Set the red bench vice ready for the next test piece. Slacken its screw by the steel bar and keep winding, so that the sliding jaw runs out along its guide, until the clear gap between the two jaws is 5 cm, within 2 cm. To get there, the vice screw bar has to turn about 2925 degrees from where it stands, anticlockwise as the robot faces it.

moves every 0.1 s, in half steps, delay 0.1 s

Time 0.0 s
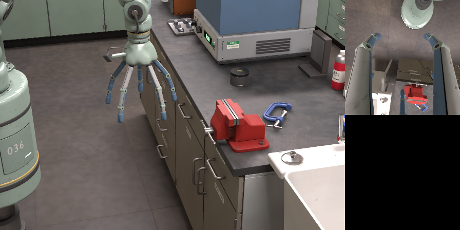C528 R477689617500600500553500585182t500400692i595469692m559581692r441581692l405469692e437577621

hold
Rt500511505i495502503m497495503r503495503l505502503
Rt500553514i474508510m484478510r516478510l526508510
Rt500599509i443518514m465452514r535452514l557518514
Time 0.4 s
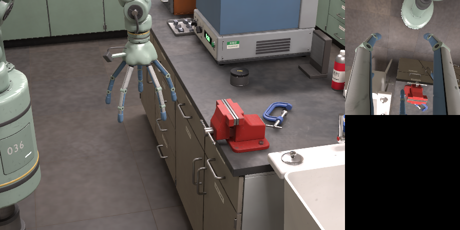C528 R477689617500600500553500585179t500407695i593470693m557579693r443579693l407470693e437577621

Rt500628484i429523510m458442510r542442510l571523510
Rt500615457i438520502m463449503r537449503l562520502
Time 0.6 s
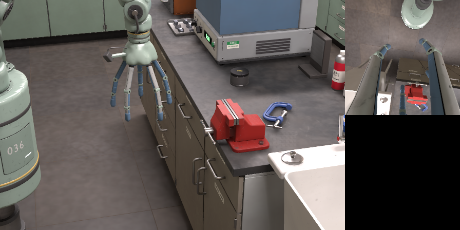C528 R477689618500600500553500585084t500477706i557481704m536549704r464549704l443481704e437577621

Rt500567464i466511499l534511499
Ri485505498l515505498
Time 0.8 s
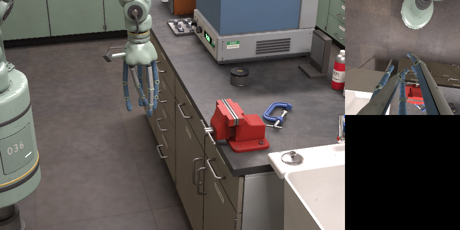C528 R477689618500600500553500585050t500563669i513496705m509513705r491513705l487496705e437577621

Rt500504497i494502499m495493499r505493499l506502499
hold
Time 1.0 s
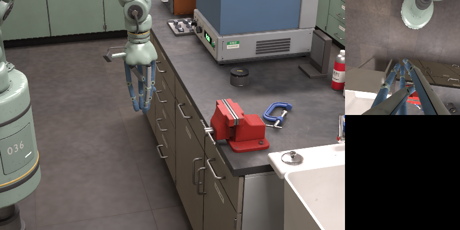C528 R477689618500600500553500585047t500566666i510497704m507509704r493509704l490497704e437577621

R507512513503506500500
R516532534504516499500m500501500r500501500
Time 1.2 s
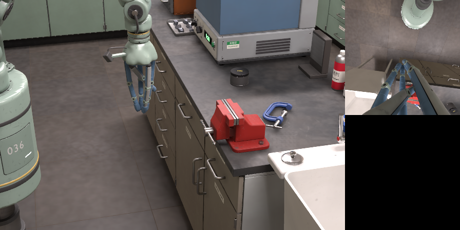C528 R477689618500600500553500585045t500566666i508497704m506508705r494508705l492497704e438577621

R526550556507524499500m501502500r499502500
R531560567510530499500m501501500r499501500
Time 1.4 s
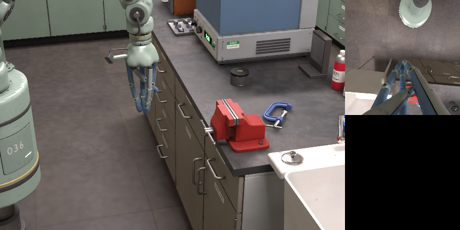C528 R479694622500600502559498581045t500566666i508497704m506508705r494508705l492497704e441581624

R534566573510532499500m499499499r501499499
R537568576510534499500m498497499r502497499
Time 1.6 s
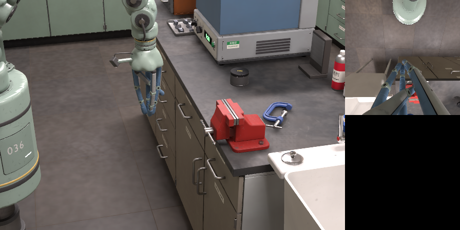C528 R484702632501600506570495571046t500566666i508497704m506509704r494509704l492497704e446587628

R535566577511534497500
R534566576511534497500
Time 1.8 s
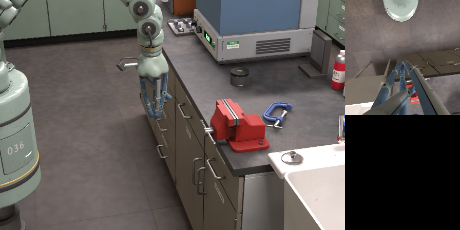C528 R487708639501600508576494564045t500566666i508497704m506508704r494508704l492497704e450593631

R538564577511534495500
R537564579511534495500
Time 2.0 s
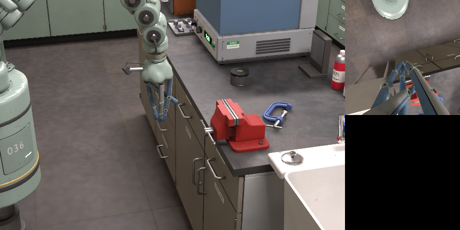C528 R491714647503599512584491554045t500566666i508497704m506508704r494508704l492497704e454599635

R535562577511534497500
R537564579511534497500
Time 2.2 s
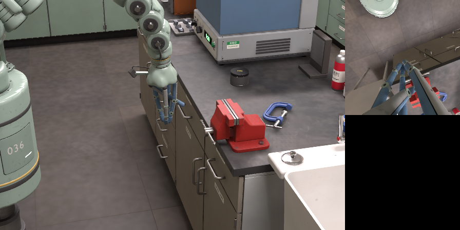C528 R495721656505599515590489543045t500566666i508497704m506508704r494508704l492497704e457606640

R537554570510530496500
R526544556509524497500
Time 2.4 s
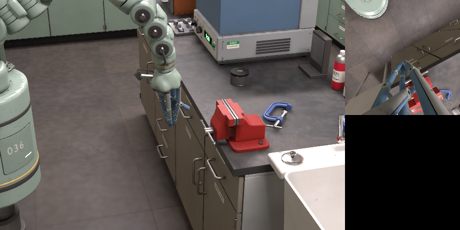C528 R499728664507598517594487532045t500566666i508497704m506508704r494508704l492497704e459613644

R518526536507518496500
R509516521504510496500
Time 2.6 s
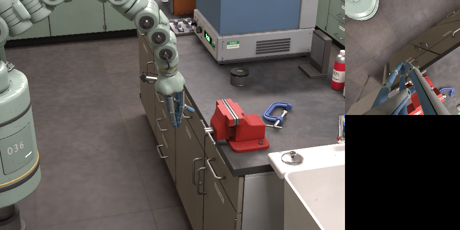C528 R501732669509598519596486524045t500566666i508497704m506508704r494508704l492497704e460616646

R505506509503504497500
hold
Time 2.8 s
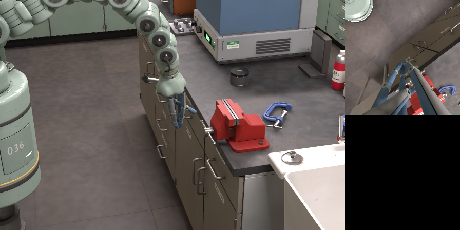C528 R502733671511597520597485521045t500566666i508497704m506508704r494508704l492497704e460617646

R503500500
hold
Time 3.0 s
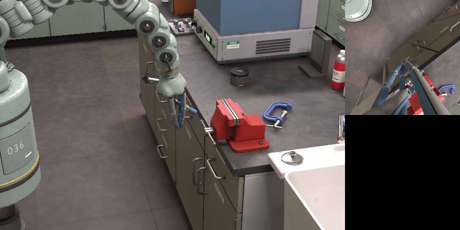C528 R502733671511597520597485521045t500566666i508497704m506508704r494508704l492497704e460617646

hold
R514510509
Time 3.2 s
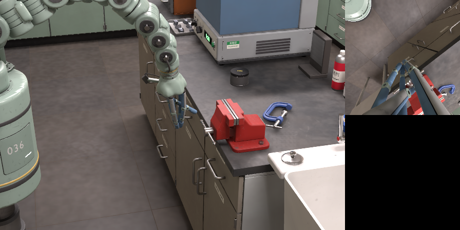C528 R503733672511597520597485521045t500566666i508497704m506508704r494508704l492497704e460617646

R533528526
R545546538
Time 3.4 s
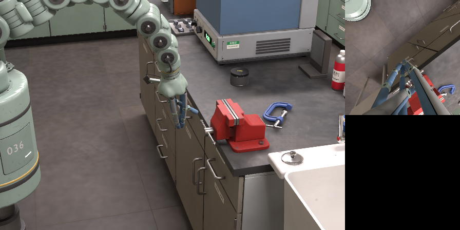C528 R506736674511597520597485521045t500566666i508497704m506508704r494508704l492497704e463621647

R537558542
R522560537
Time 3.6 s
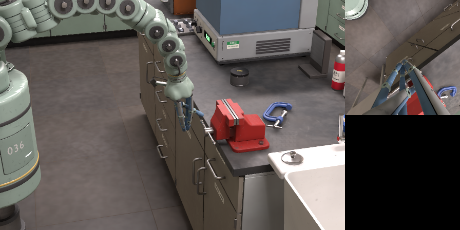C528 R510743679510597520597486521045t500566666i508497704m506508704r494508704l492497704e466629648

R508558528
R498560518
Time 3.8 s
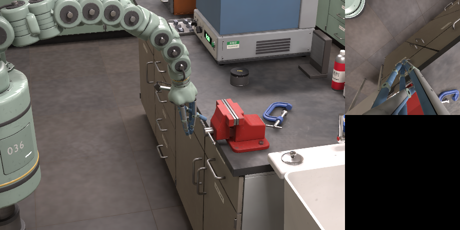C528 R511748681510597520597485521045t500567666i508497704m506508704r494508704l492497704e467636650

R496568510
R499582487t500495505
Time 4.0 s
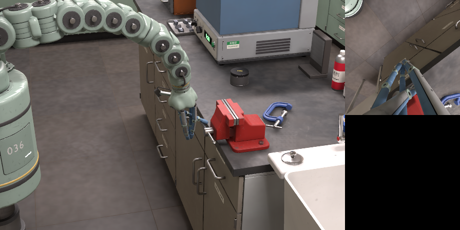C528 R512756682512597520597484521050t500575658i508497704m506508704r494508704l492497704e468642650

R508590456t500493507
R517576425
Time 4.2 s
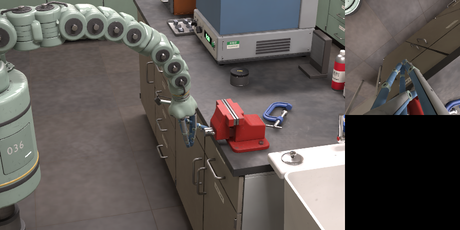C528 R513763679512597520596484521050t500574659i508497704m506508704r494508704l492497704e469650648

R522548404t500492508
R529504400t500489511
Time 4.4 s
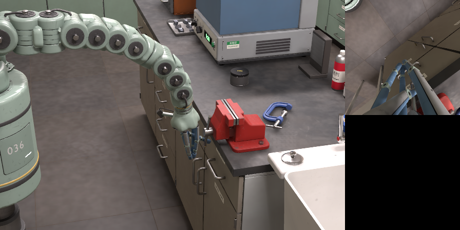C528 R515768668511597520596484522045t500567666i508497704m506508704r494508704l492497704e470655641

R534464406t500491508
R534434423
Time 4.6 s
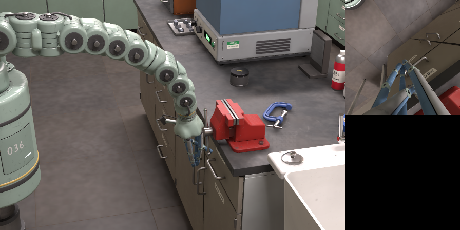C528 R518765661511597520596485522040t500559673i508497704m506508704r494508704l492497704e472653634

R528414440t500502498
R516402468t500507494
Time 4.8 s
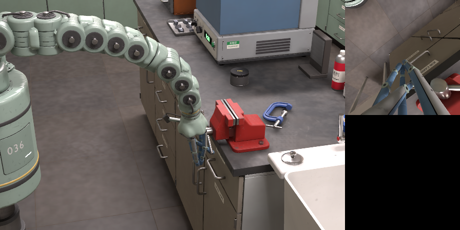C528 R520757655511597520596485521036t500553677i508497704m506508704r494508704l492497704e473646630

R507398496t500512491
R494408528t500514489
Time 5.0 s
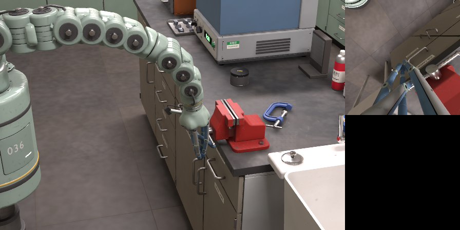C528 R520747654511597520597485521035t500552678i508497704m506508704r494508704l492497704e472638629

R481424555t500516486
R470446581t500515487
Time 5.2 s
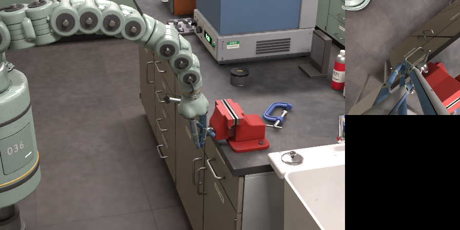C528 R517738661511597520597484520041t500560672i508497704m506508704r494508704l492497704e470630633

R460474600t500514487
R460512602t500510490
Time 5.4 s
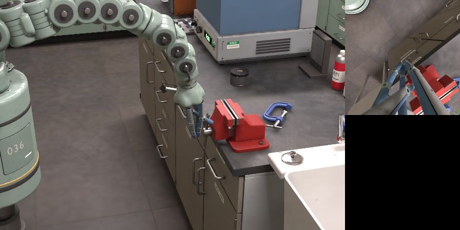C528 R514737668511597520597484520046t500568665i508497704m506508704r494508704l492497704e467627640

R464548595
R475580572t500499501
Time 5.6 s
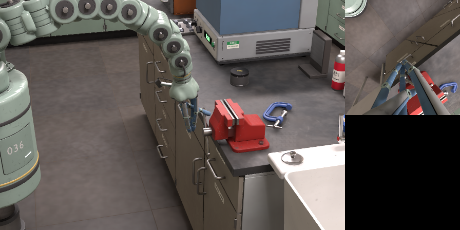C528 R511741678511597520597485520051t500576656i508497704m506508704r494508704l492497704e466630647

R485600542t500497503
R494610500t500495505
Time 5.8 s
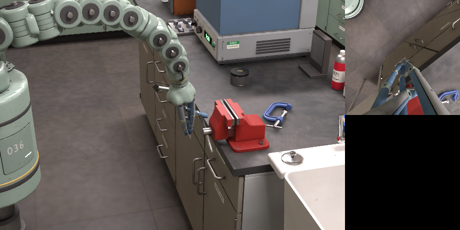C528 R510751683512597520597484520053t500578653i508497704m506508704r494508704l492497704e466639650

R505608459t500493508
R516586427t500490512
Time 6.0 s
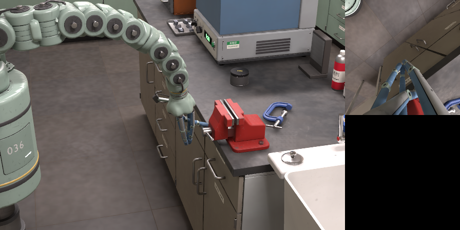C528 R511762680512597520596484521053t500579651i508497704m506508704r494508704l492497704e468648648

R523556403t500487515
R527516399t500488513
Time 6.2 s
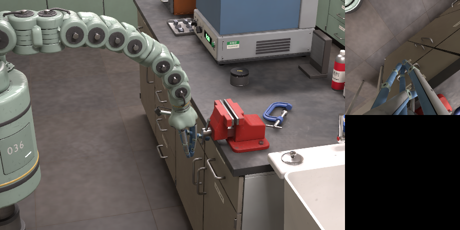C528 R513768672512597520596484522049t500573659i508497704m506508704r494508704l492497704e470654641

R533476402t500488512
R533442419t500492507
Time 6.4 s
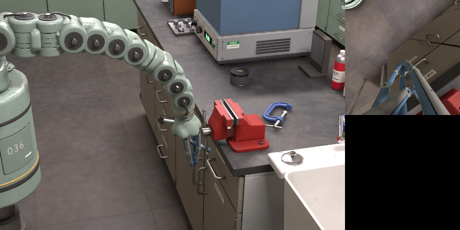C528 R516766662511597520596485522042t500562670i508497704m506508704r494508704l492497704e471653634

R531418434
R521404461t500502498
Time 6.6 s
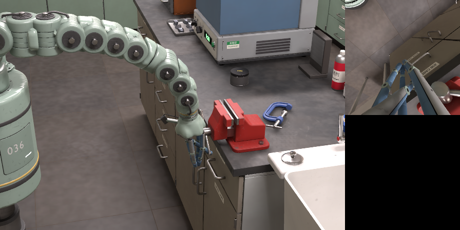C528 R519756654511597520596484522034t500551679i508497704m506508704r494508704l492497704e472647629

R509400486t500510492
R495406518t500513489
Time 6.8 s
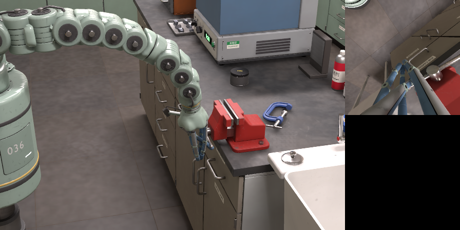C528 R519749653511597520597485521034t500550679i508497704m506508704r494508704l492497704e471638628

R482418548t500516487
R472438574t500514488
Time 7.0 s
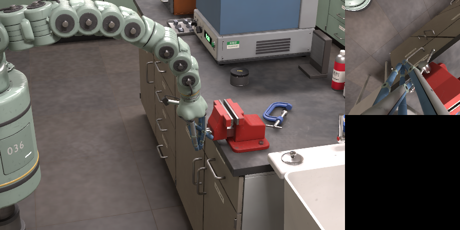C528 R516739659511597520597485520038t500557674i508497704m506508704r494508704l492497704e469631632

R459466595t500515487
R460502602t500510491
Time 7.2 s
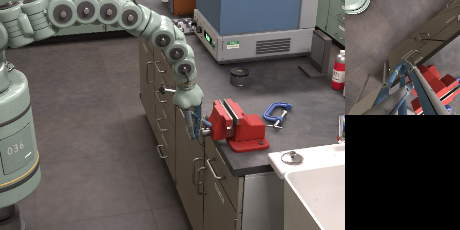C528 R513737669512597520597484520046t500568665i508497704m506508704r494508704l492497704e466626639

R461538601t500507494
R470572579
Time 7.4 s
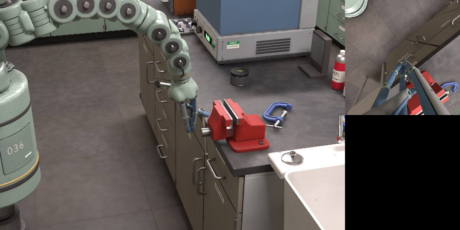C528 R510740676511597520597485520049t500573660i508497704m506508704r494508704l492497704e465629646

R481596552t500501499
R494608511t500493507
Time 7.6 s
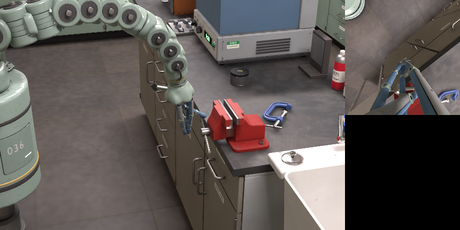C528 R509749682512597520597484520053t500578654i508497704m506508704r494508704l492497704e465637650

R501610472
R510594435t500487514
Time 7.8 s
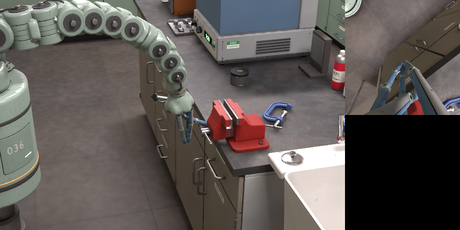C528 R509760681512597520596484521054t500580651i508497704m506508704r494508704l492497704e467646648

R520568408t500485516
R526528397t500485515
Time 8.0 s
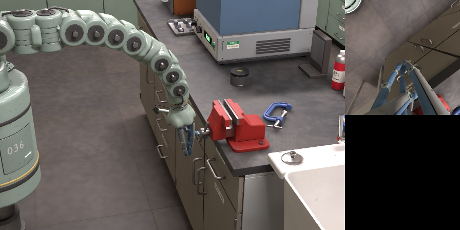C528 R511767672511597520596484522049t500572661i508497704m506508704r494508704l492497704e469653642

R532486400t500492507
R533450416t500495504
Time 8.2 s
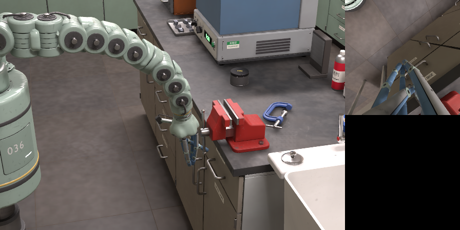C528 R514767663511597520596484522042t500562670i508497704m506508704r494508704l492497704e470653634

R531424428t500498502
R524408452t500503498
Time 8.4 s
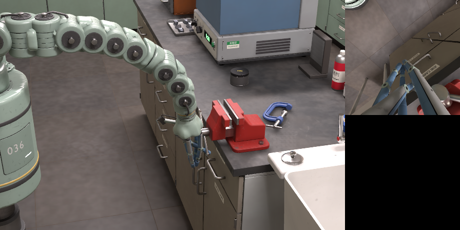C528 R517760656511597520596485522037t500555676i508497704m506508704r494508704l492497704e471647629

R512402478t500509492e499412493
R500404508t500511491
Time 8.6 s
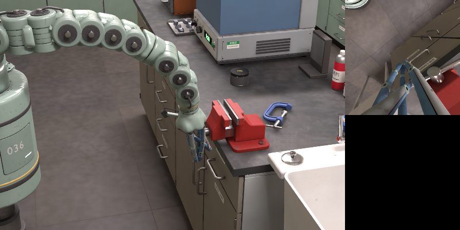C528 R517750653511597520596485521035t500552678i508497704m506508704r494508704l492497704e471639628

R488410539t500508494
R472432566t500512491
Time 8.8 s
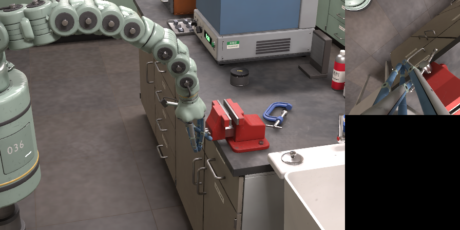C528 R517741656512597520597484520036t500553677i508497704m506508704r494508704l492497704e469630631

R459460590
R457492602t500516485
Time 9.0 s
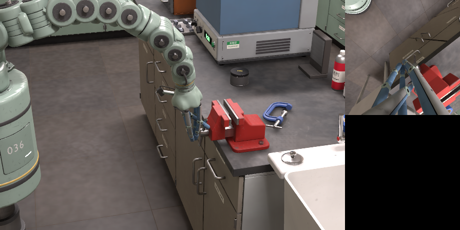C528 R512737667512597520597484520044t500565668i508497704m506508704r494508704l492497704e466625638

R460528602t500511489
R469564586
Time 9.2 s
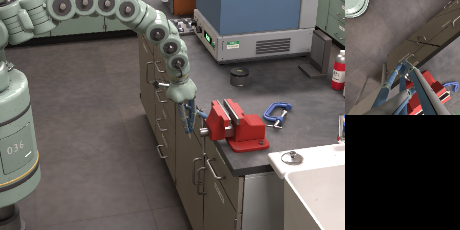C528 R509739675512597520597484520050t500574658i508497704m506508704r494508704l492497704e464627646

R479592559
R488608520t500499502
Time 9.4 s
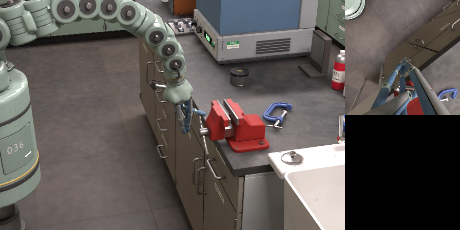C528 R507748682512597520597484520053t500579652i508497704m506508704r494508704l492497704e464634650

R498612483t500495506
R510596446t500492509
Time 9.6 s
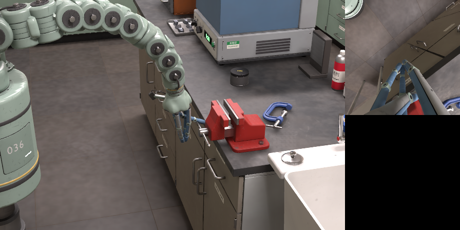C528 R507759681512597520596484521055t500582650i508497704m506508704r494508704l492497704e466644649

R517576417t500488513
R525540399t500487514
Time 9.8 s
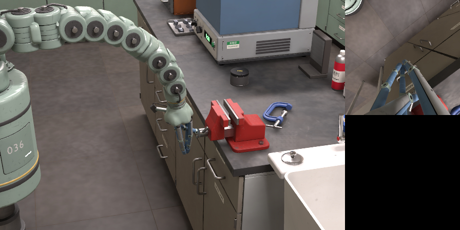C528 R510768671511597520596484522052t500577655i508497704m506508704r494508704l492497704e468651643

R532500395t500487514
R537458409t500487513
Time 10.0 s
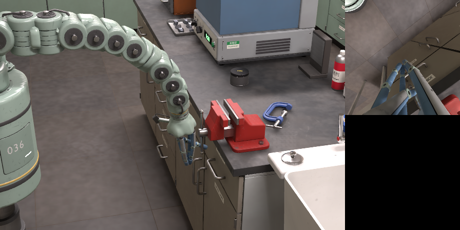C528 R513767661511597520596485522044t500565667i508497704m506508704r494508704l492497704e470652635

R535430424t500494506
R525412445t500498502
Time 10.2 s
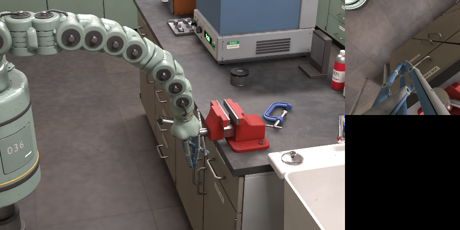C528 R515761656511597520596484522038t500556675i508497704m506508704r494508704l492497704e471647630

R516402471
R504400501t500507495
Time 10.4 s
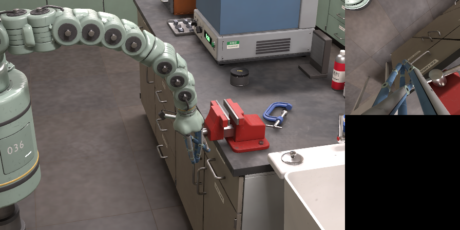C528 R516749653511597520597485521035t500552678i508497704m506508704r494508704l492497704e470639627

R492408530
R478428558t500511491
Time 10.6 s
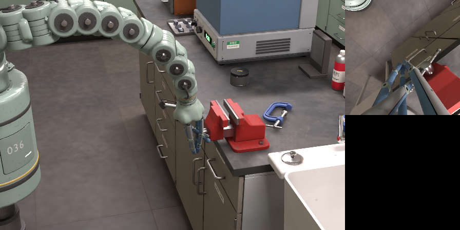C528 R515743655511597520597484521036t500553677i508497704m506508704r494508704l492497704e468631630

R463452583t500512490
R456484598t500512489
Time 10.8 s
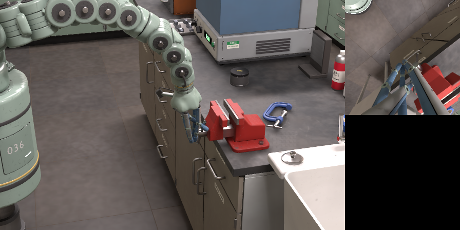C528 R511737665511597520597484520041t500561671i508497704m506508704r494508704l492497704e466625636

R457518602t500511490
R470542584t500508492
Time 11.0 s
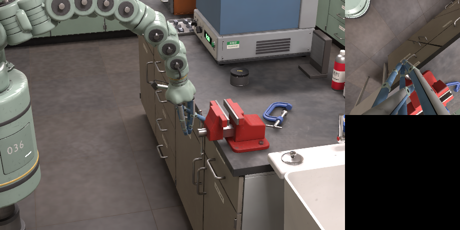C528 R508739673511597520597484519047t500570663i508497704m506508704r494508704l492497704e463626644

R482556553t500504496
R488546525t500501500
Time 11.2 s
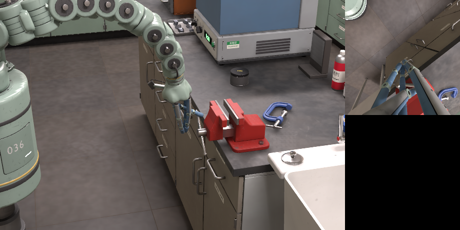C528 R506744679512597520597484520051t500575657i508497704m506508704r494508704l492497704e463631648

R493524510t500498503
hold
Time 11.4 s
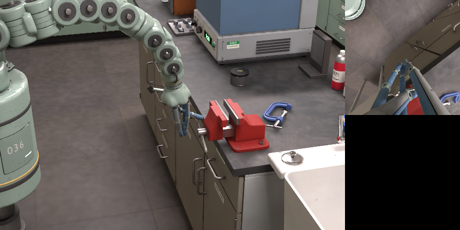C528 R506747680511597520597485520051t500576657i508497704m506508704r494508704l492497704e463633649

Rt500497503
Rt500494506
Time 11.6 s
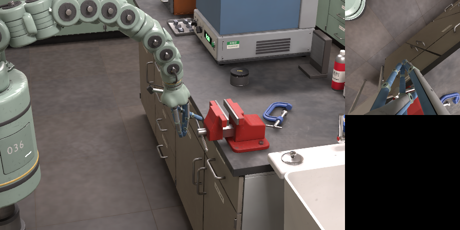C528 R505747680511597520597484521050t500575658i508497704m506508704r494508704l492497704e463633649

hold
R499508501t500494506
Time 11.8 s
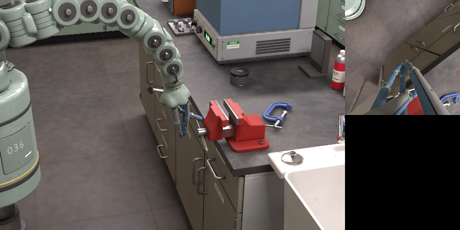C528 R506747680511597521597484521050t500574659i508497704m506508704r494508704l492497704e463633649

R496536507t500493507
R494566508t500491509
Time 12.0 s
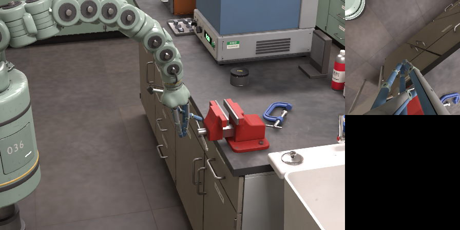C528 R506751681512597521597484521051t500575657i508497704m506508704r494508704l492497704e464635649

R499592487t500489511
R508598456t500487513
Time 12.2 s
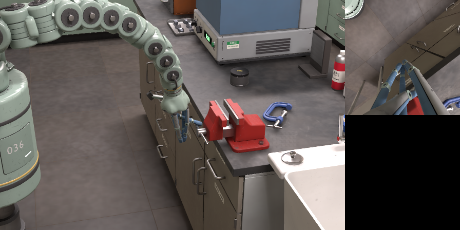C528 R506760679512597520596484521050t500574658i508497704m506508704r494508704l492497704e465643648

R517578423t500486514
R524546404t500485515
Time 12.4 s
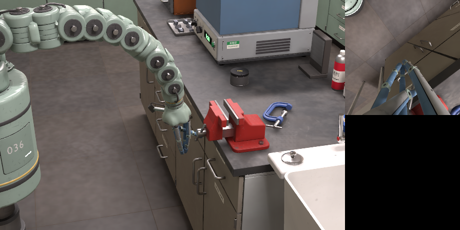C528 R508767671511597520596484522044t500565667i508497704m506508704r494508704l492497704e467650643

R530504402t500488510
R537464409t500492506
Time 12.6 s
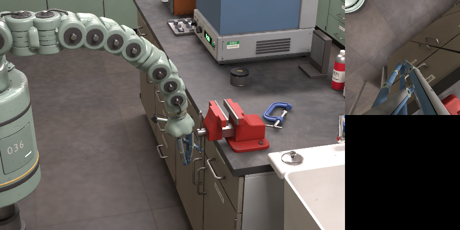C528 R510768664511597520596485522041t500560672i508497704m506508704r494508704l492497704e469652635

R535432424
R529412444t500499501
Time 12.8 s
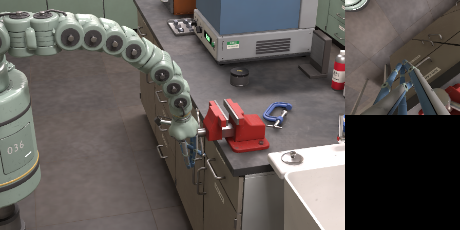C528 R513761656511597520596485522034t500551679i508497704m506508704r494508704l492497704e470647629

R516402473t500506496
R506398500t500510493
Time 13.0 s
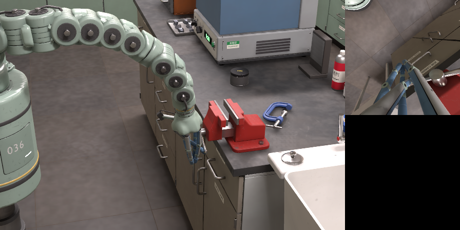C528 R515752652511597520597485521031t500545683i508497704m506508704r494508704l492497704e469639627

R491410534t500515489
R480424560t500516488
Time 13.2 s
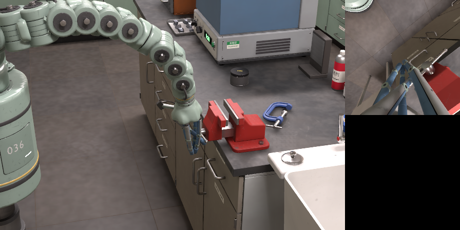C528 R513743654511597520597485520033t500549681i508497704m506508704r494508704l492497704e467630629

R469450588t500516487
R460482608t500516486
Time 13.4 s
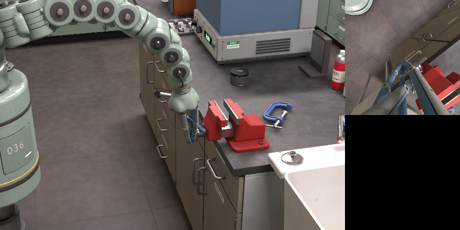C528 R510737662511597520597485519038t500556675i508497704m506508704r494508704l492497704e464625636

R462520611t500515486
R470552598t500511489
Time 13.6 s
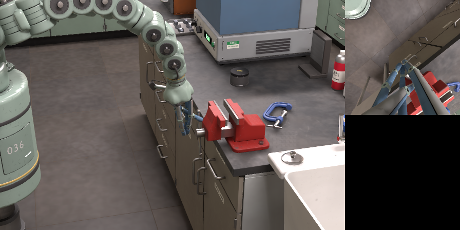C528 R506739673512597520597485519047t500570662i508497704m506508704r494508704l492497704e462625644

R479584567t500505495
R488604534t500502498
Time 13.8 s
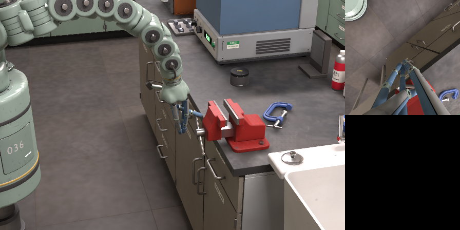C528 R504747680511597520597485520053t500579652i508497704m506508704r494508704l492497704e462632649

R499612493t500499501
R508606456t500494507
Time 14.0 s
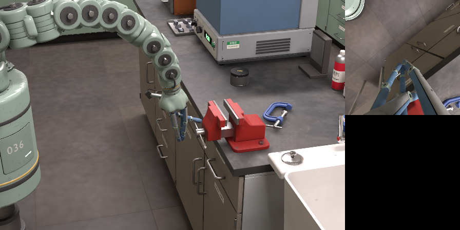C528 R504760679512597520596484521056t500584646i508497704m506508704r494508704l492497704e464642648

R519580421t500491511
R526548400t500489515
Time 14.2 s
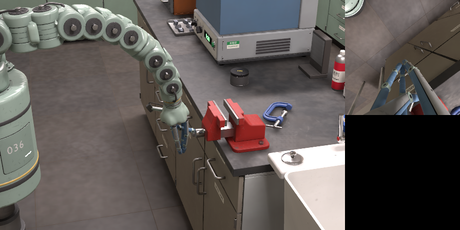C528 R507767671512597520596484522054t500580651i508497704m506508704r494508704l492497704e466649643

R533504396t500488515
R536468405t500490511
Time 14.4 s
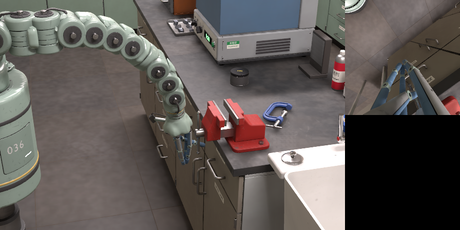C528 R509767664511597520596484522048t500571661i508497704m506508704r494508704l492497704e468651635

R534434423t500493507
R529414441t500495504
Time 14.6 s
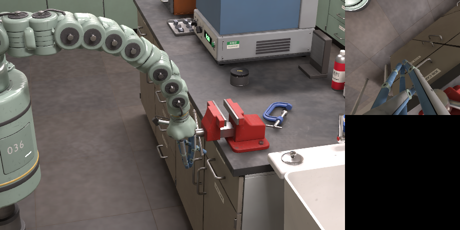C528 R512762656511597520596485522042t500562670i508497704m506508704r494508704l492497704e469646629

R520402469t500499501e500416486
R506400497t500502498e491412508
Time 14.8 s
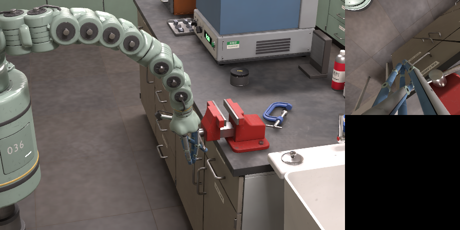C528 R513752652511597520596485521037t500555676i508497704m506508704r494508704l492497704e469638627

R491408531
R479422556
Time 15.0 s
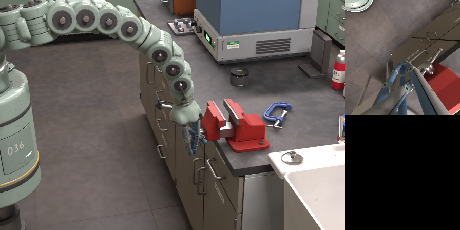C528 R512741655511597520597485520036t500554677i508497704m506508704r494508704l492497704e467630630

R466450586t500510492
R456482604t500511491
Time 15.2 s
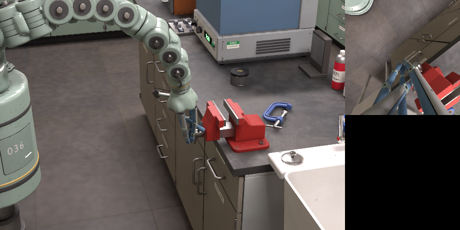C528 R509737661511597520597485520039t500559673i508497704m506508704r494508704l492497704e464624636

R460518608t500509492
R467552598t500509491
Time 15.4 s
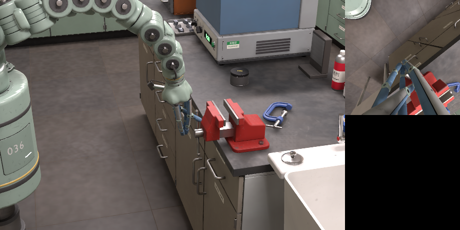C528 R505738672512597520597484519046t500568665i508497704m506508704r494508704l492497704e461624644

R475586569t500504496
R487604535
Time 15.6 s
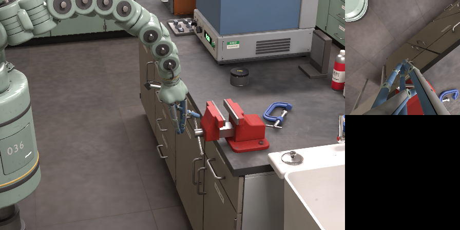C528 R503746680511597520597485520051t500576655i508497704m506508704r494508704l492497704e461631649

R499610496
R509604458t500494507
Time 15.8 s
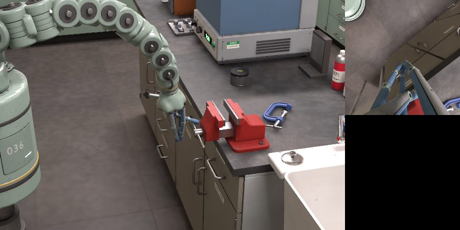C528 R503760679512597520596484521054t500580652i508497704m506508704r494508704l492497704e463641649

R517582423
R526550400t500491510
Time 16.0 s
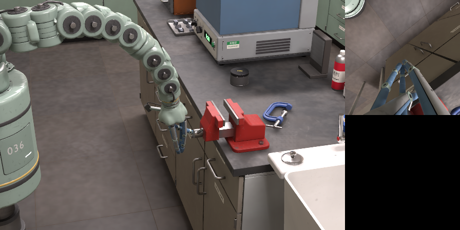C528 R504766674511597520596485522053t500579653i508497704m506508704r494508704l492497704e466649643

R535504397t500490511
R540466406t500489511
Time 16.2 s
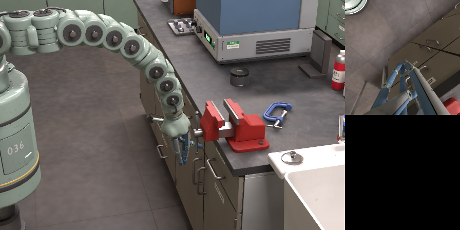C528 R507768663511597520596485522047t500570662i508497704m506508704r494508704l492497704e468650635

R538434424t500491509
R529414441
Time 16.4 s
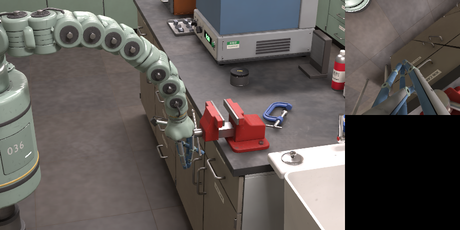C528 R510762655511597520596485522041t500560672i508497704m506508704r494508704l492497704e469646629

R520400469t500499501
R509400497t500502498
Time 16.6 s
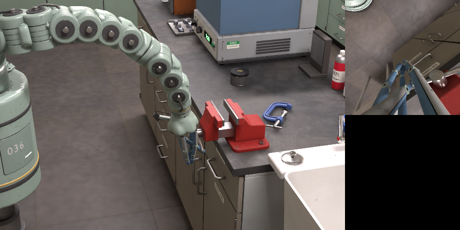C528 R512750651511597520597485521035t500551679i508497704m506508704r494508704l492497704e468638627

R494406528t500505496
R479424556t500511492
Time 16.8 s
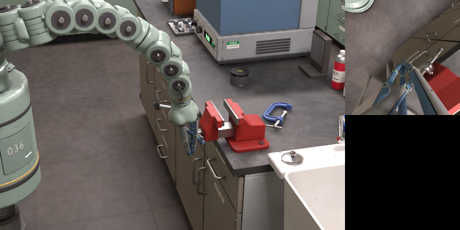C528 R511743653511597520597485521034t500551679i508497704m506508704r494508704l492497704e466629629

R464450584t500513489
R458480604t500513489
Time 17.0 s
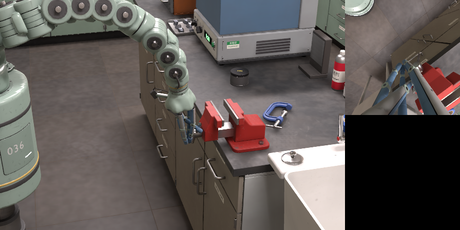C528 R506737663511597520597485520040t500560672i508497704m506508704r494508704l492497704e462624636

R461514607t500514487
R464552598t500510491
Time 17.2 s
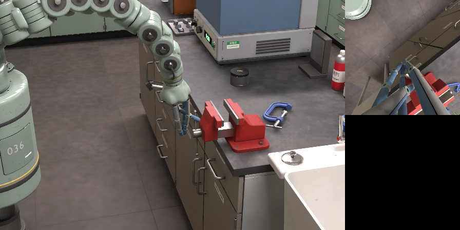C528 R503740674512597520597484520048t500572661i508497704m506508704r494508704l492497704e460624644

R476584570
R487604538t501500500
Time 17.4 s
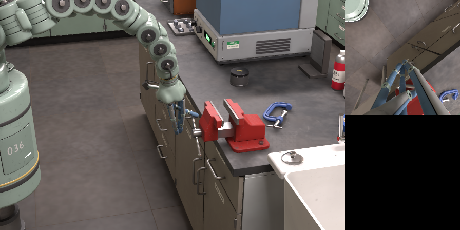C528 R501746679511597520597485520053t500578654i508497704m506508704r494508704l492497704e460631649

R500612497t500493508
R508606459t500489512
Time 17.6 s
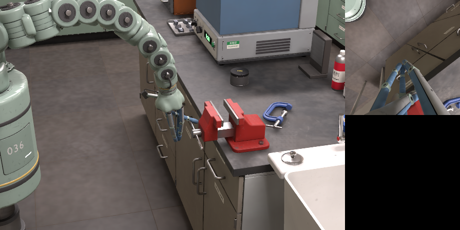C528 R501757680512597520597484521055t500582649i508497704m506508704r494508704l492497704e462640648

R516582424t500485516
R525552401t500485516
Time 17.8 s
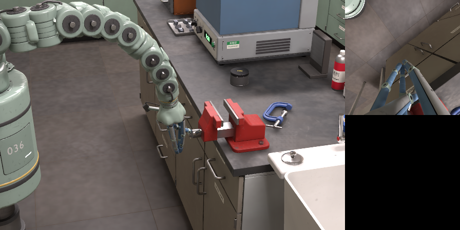C528 R503767671511597520596485522050t500574658i508497704m506508704r494508704l492497704e465648643

R532508397t500486514
R537468406t500492508
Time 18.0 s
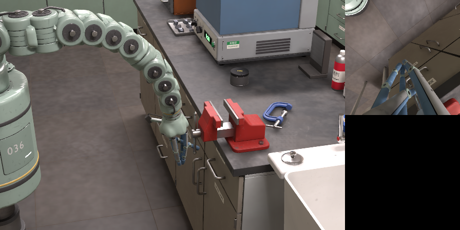C528 R506767661511597520596485522042t500563669i508497704m506508704r494508704l492497704e467650635

R537434423
R532412441t500502498
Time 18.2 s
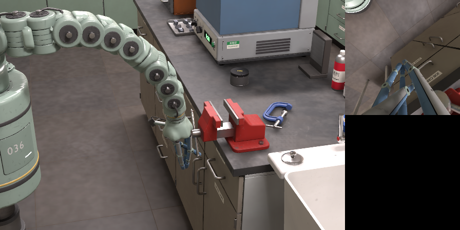C528 R508762655511597520596485522038t500557675i508497704m506508704r494508704l492497704e468645629

R522400468t500507494
R510400496t500509492
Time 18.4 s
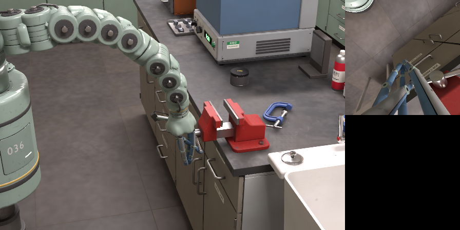C528 R510752651511597520596485521036t500553678i508497704m506508704r494508704l492497704e467637626

R495408527t500514488
R482422553t500516486
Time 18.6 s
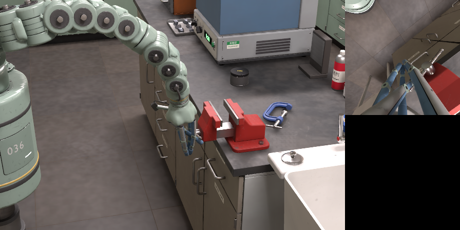C528 R509743653511597520597485521037t500555676i508497704m506508704r494508704l492497704e464629629

R467448584t500517485
R461476601t500515486
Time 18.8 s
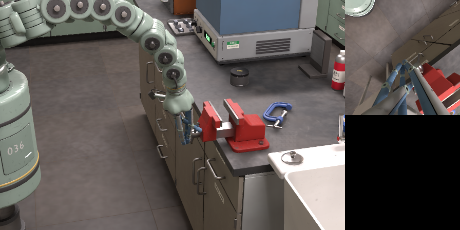C528 R506738660511597520597485520042t500562670i508497704m506508704r494508704l492497704e461624636

R461514607
R467548596t500504495
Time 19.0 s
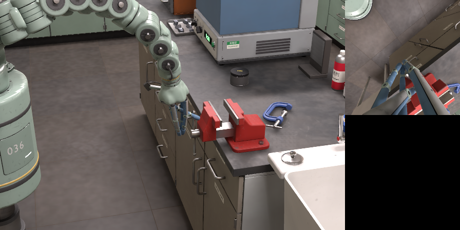C528 R502738671512597520597484520050t500574658i508497704m506508704r494508704l492497704e458624644

R476582567t500500499
R485600536t500499501
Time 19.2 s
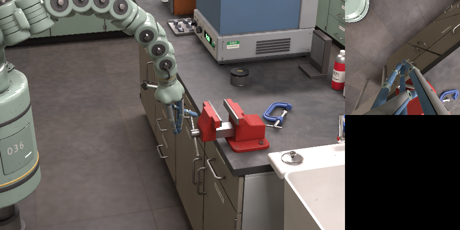C528 R500749679511597520597484520054t500580650i508497704m506508704r494508704l492497704e459630648

R497590503t500493509
R500568483t500491511
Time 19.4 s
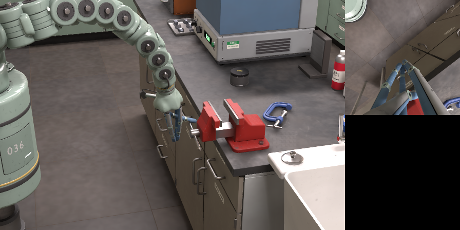C528 R499756679511597520597485521054t500580650i508497704m506508704r494508704l492497704e461638648

R502536484t500491511
R500514492t500490511
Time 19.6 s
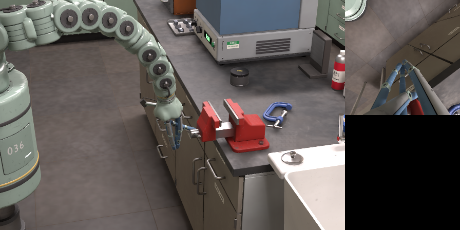C528 R499760678511597520597485521051t500576656i508497704m506508704r494508704l492497704e462642647

R501502499t500488512
Rt500489511
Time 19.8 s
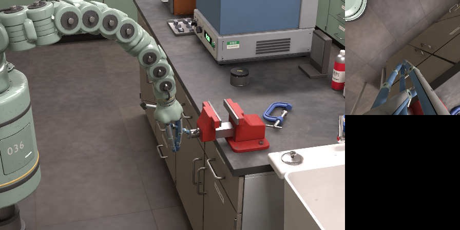C528 R500760677511597520597484521049t500573660i508497704m506508704r494508704l492497704e462642647

hold
Rt500489510
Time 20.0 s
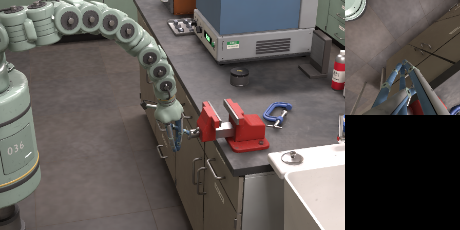C528 R500760678511597520597485521045t500567665i508497704m506508704r494508704l492497704e462642647

Rt500491509
hold
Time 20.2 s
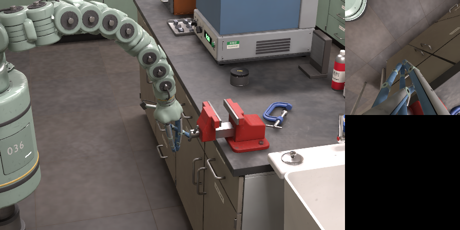C528 R499760677511597520597484521042t500563669i508497704m506508704r494508704l492497704e462642647

Rt500495505
hold
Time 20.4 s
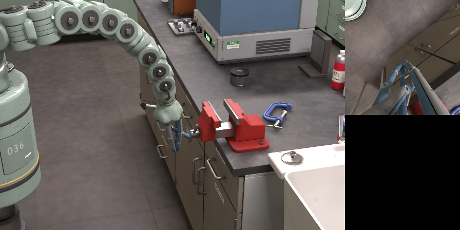C528 R499760677511597520597484521041t500561671i508497704m506508704r494508704l492497704e462642647

Rt500498502
R487486498t500501499
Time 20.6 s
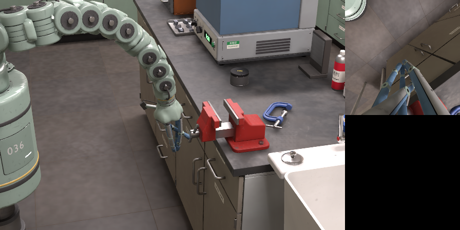C528 R500760677511597520597484521041t500560672i508497704m506508704r494508704l492497704e462642647

R465464495t500502498
R461440494497500500500t500505495e456436520
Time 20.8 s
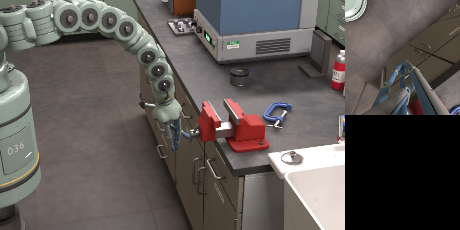C528 R497756677512597521597484521041t500561671i508497704m506508704r494508704l492497704e459638647

R469428491494500500500t500505496e454426530
R480416497492500500500e451422536
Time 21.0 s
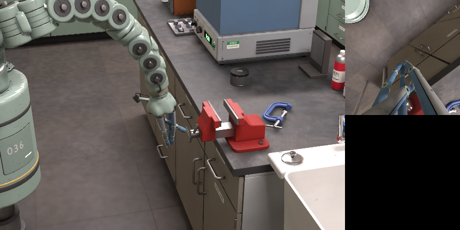C528 R493749676513597519596484521044t500565668i508497704m506508704r494508704l492497704e454630650

R483408500490500498500e454420544
R484406501489500497500e458420549
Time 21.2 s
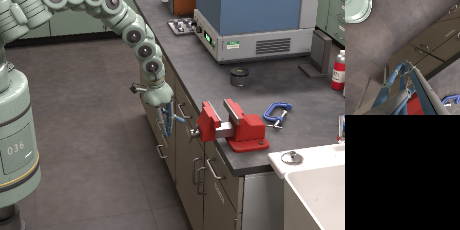C528 R492737675514598515596483521045t500566667i508497704m506508704r494508704l492497704e448622655

R486404503490500498500
R484404501489500500500
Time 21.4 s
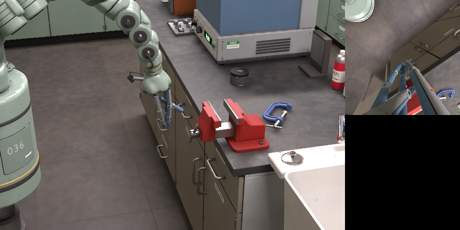C528 R490729675515598512596482522045t500566666i508497704m506508704r494508704l492497704e443613659

R489402503489500500500
R493412504490500498500
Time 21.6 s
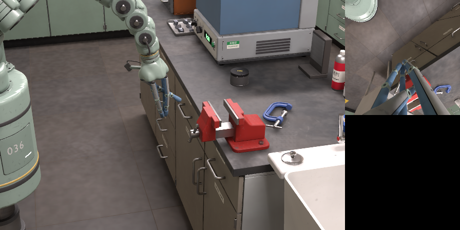C528 R489719675516598508596483522045t500566666i508497704m506508704r494508704l492497704e438606662

R496428501492500500500
R497454503494498500500
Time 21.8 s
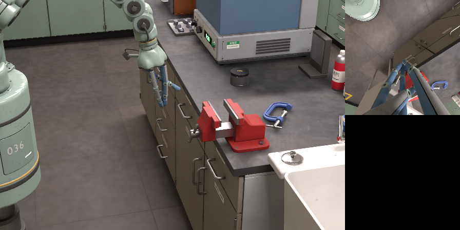C528 R489711675517598505596482522045t500566666i508497704m506508704r494508704l492497704e435601663

R499482501
R500496500499500501500
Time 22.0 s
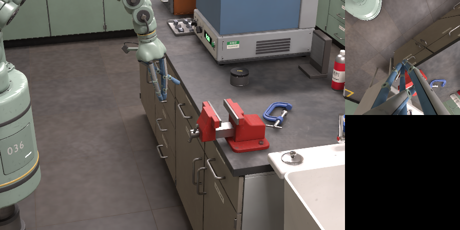C528 R489709675517598504596482523045t500566666i508497704m506508704r494508704l492497704e434600664

hold
hold
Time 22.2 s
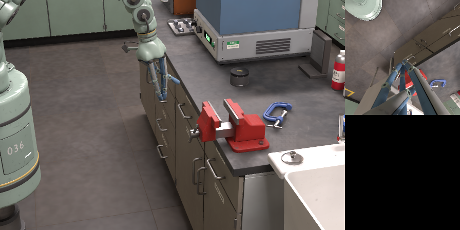C528 R489709675517598504596483523045t500566666i508497704m506508704r494508704l492497704e434600664

hold
Rt500491508i506498501m503504501r497504501l494498501
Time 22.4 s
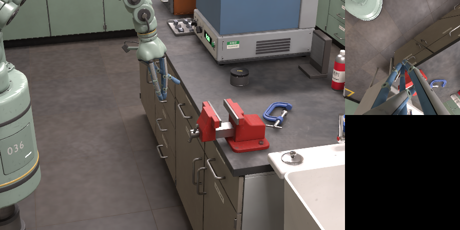C528 R489709675517599504596483523045t500566666i508497704m506508704r494508704l492497704e434600664

Rt500453529i530490502m517524502r483524502l471490502
Rt500408538i560480498m537550498r463550498l440480498
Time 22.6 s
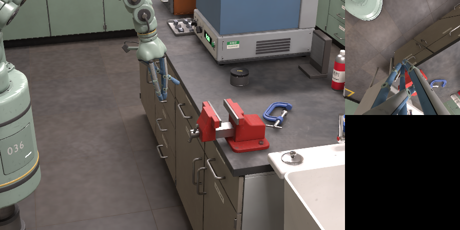C528 R489709675517599504596483523046t500537687i525492706m515521706r485521706l476492706e434600664

Rt500374523i566478492m541556492r459556492l434478492
Rt500381495i559481485m537551485r463551485l440481485
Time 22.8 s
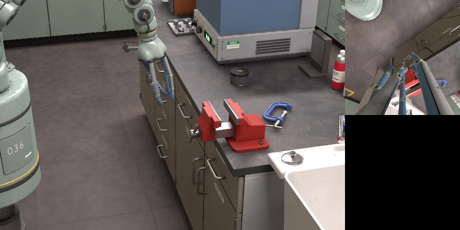C528 R489709675517599504596483523119t500451706i570477701m543560701r457560701l430477701e434600664

Ri534489488
Rt500469489
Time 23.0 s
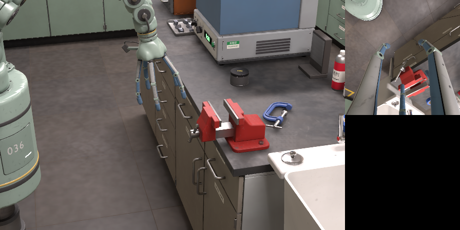C528 R489709675517599504596483523176t500407695i590471694m556577694r444577694l410471693e434600664

Rt500493497
hold
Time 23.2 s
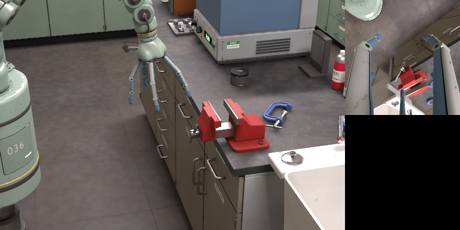C528 R489709675517599504596483523182t500400692i595469692m559581691r441581691l405469691e434600664

hold
hold
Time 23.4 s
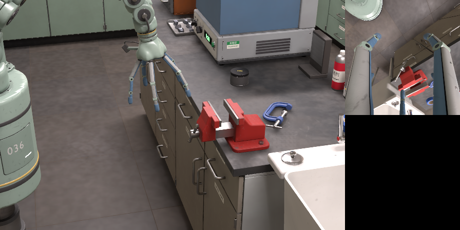C528 R489709675517599504596483523182t500399692i595469692m559581691r441581691l405469691e434600664

hold
hold
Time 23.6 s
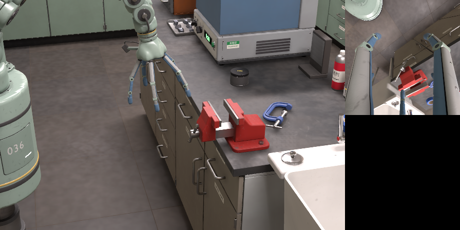C528 R489709675517599504596483523182t500399692i595469692m559581691r441581691l405469691e434600664

hold
hold
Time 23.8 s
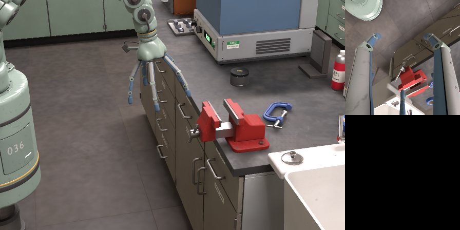C528 R489709675517599504596483523182t500399692i595469692m559581691r441581691l405469691e434600664

hold
hold
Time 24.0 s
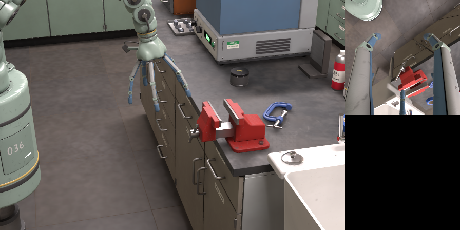C528 R489709675517599504596483523182t500399692i595469692m559581691r441581691l405469691e434600664

hold
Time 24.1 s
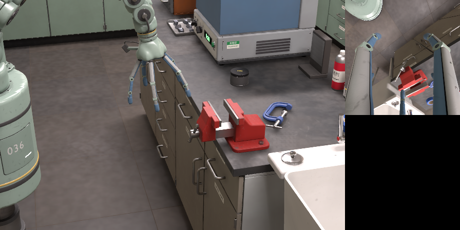C528 R489709675517599504596483523182t500399692i595469692m559581691r441581691l405469691e434600664

hold
hold
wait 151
done
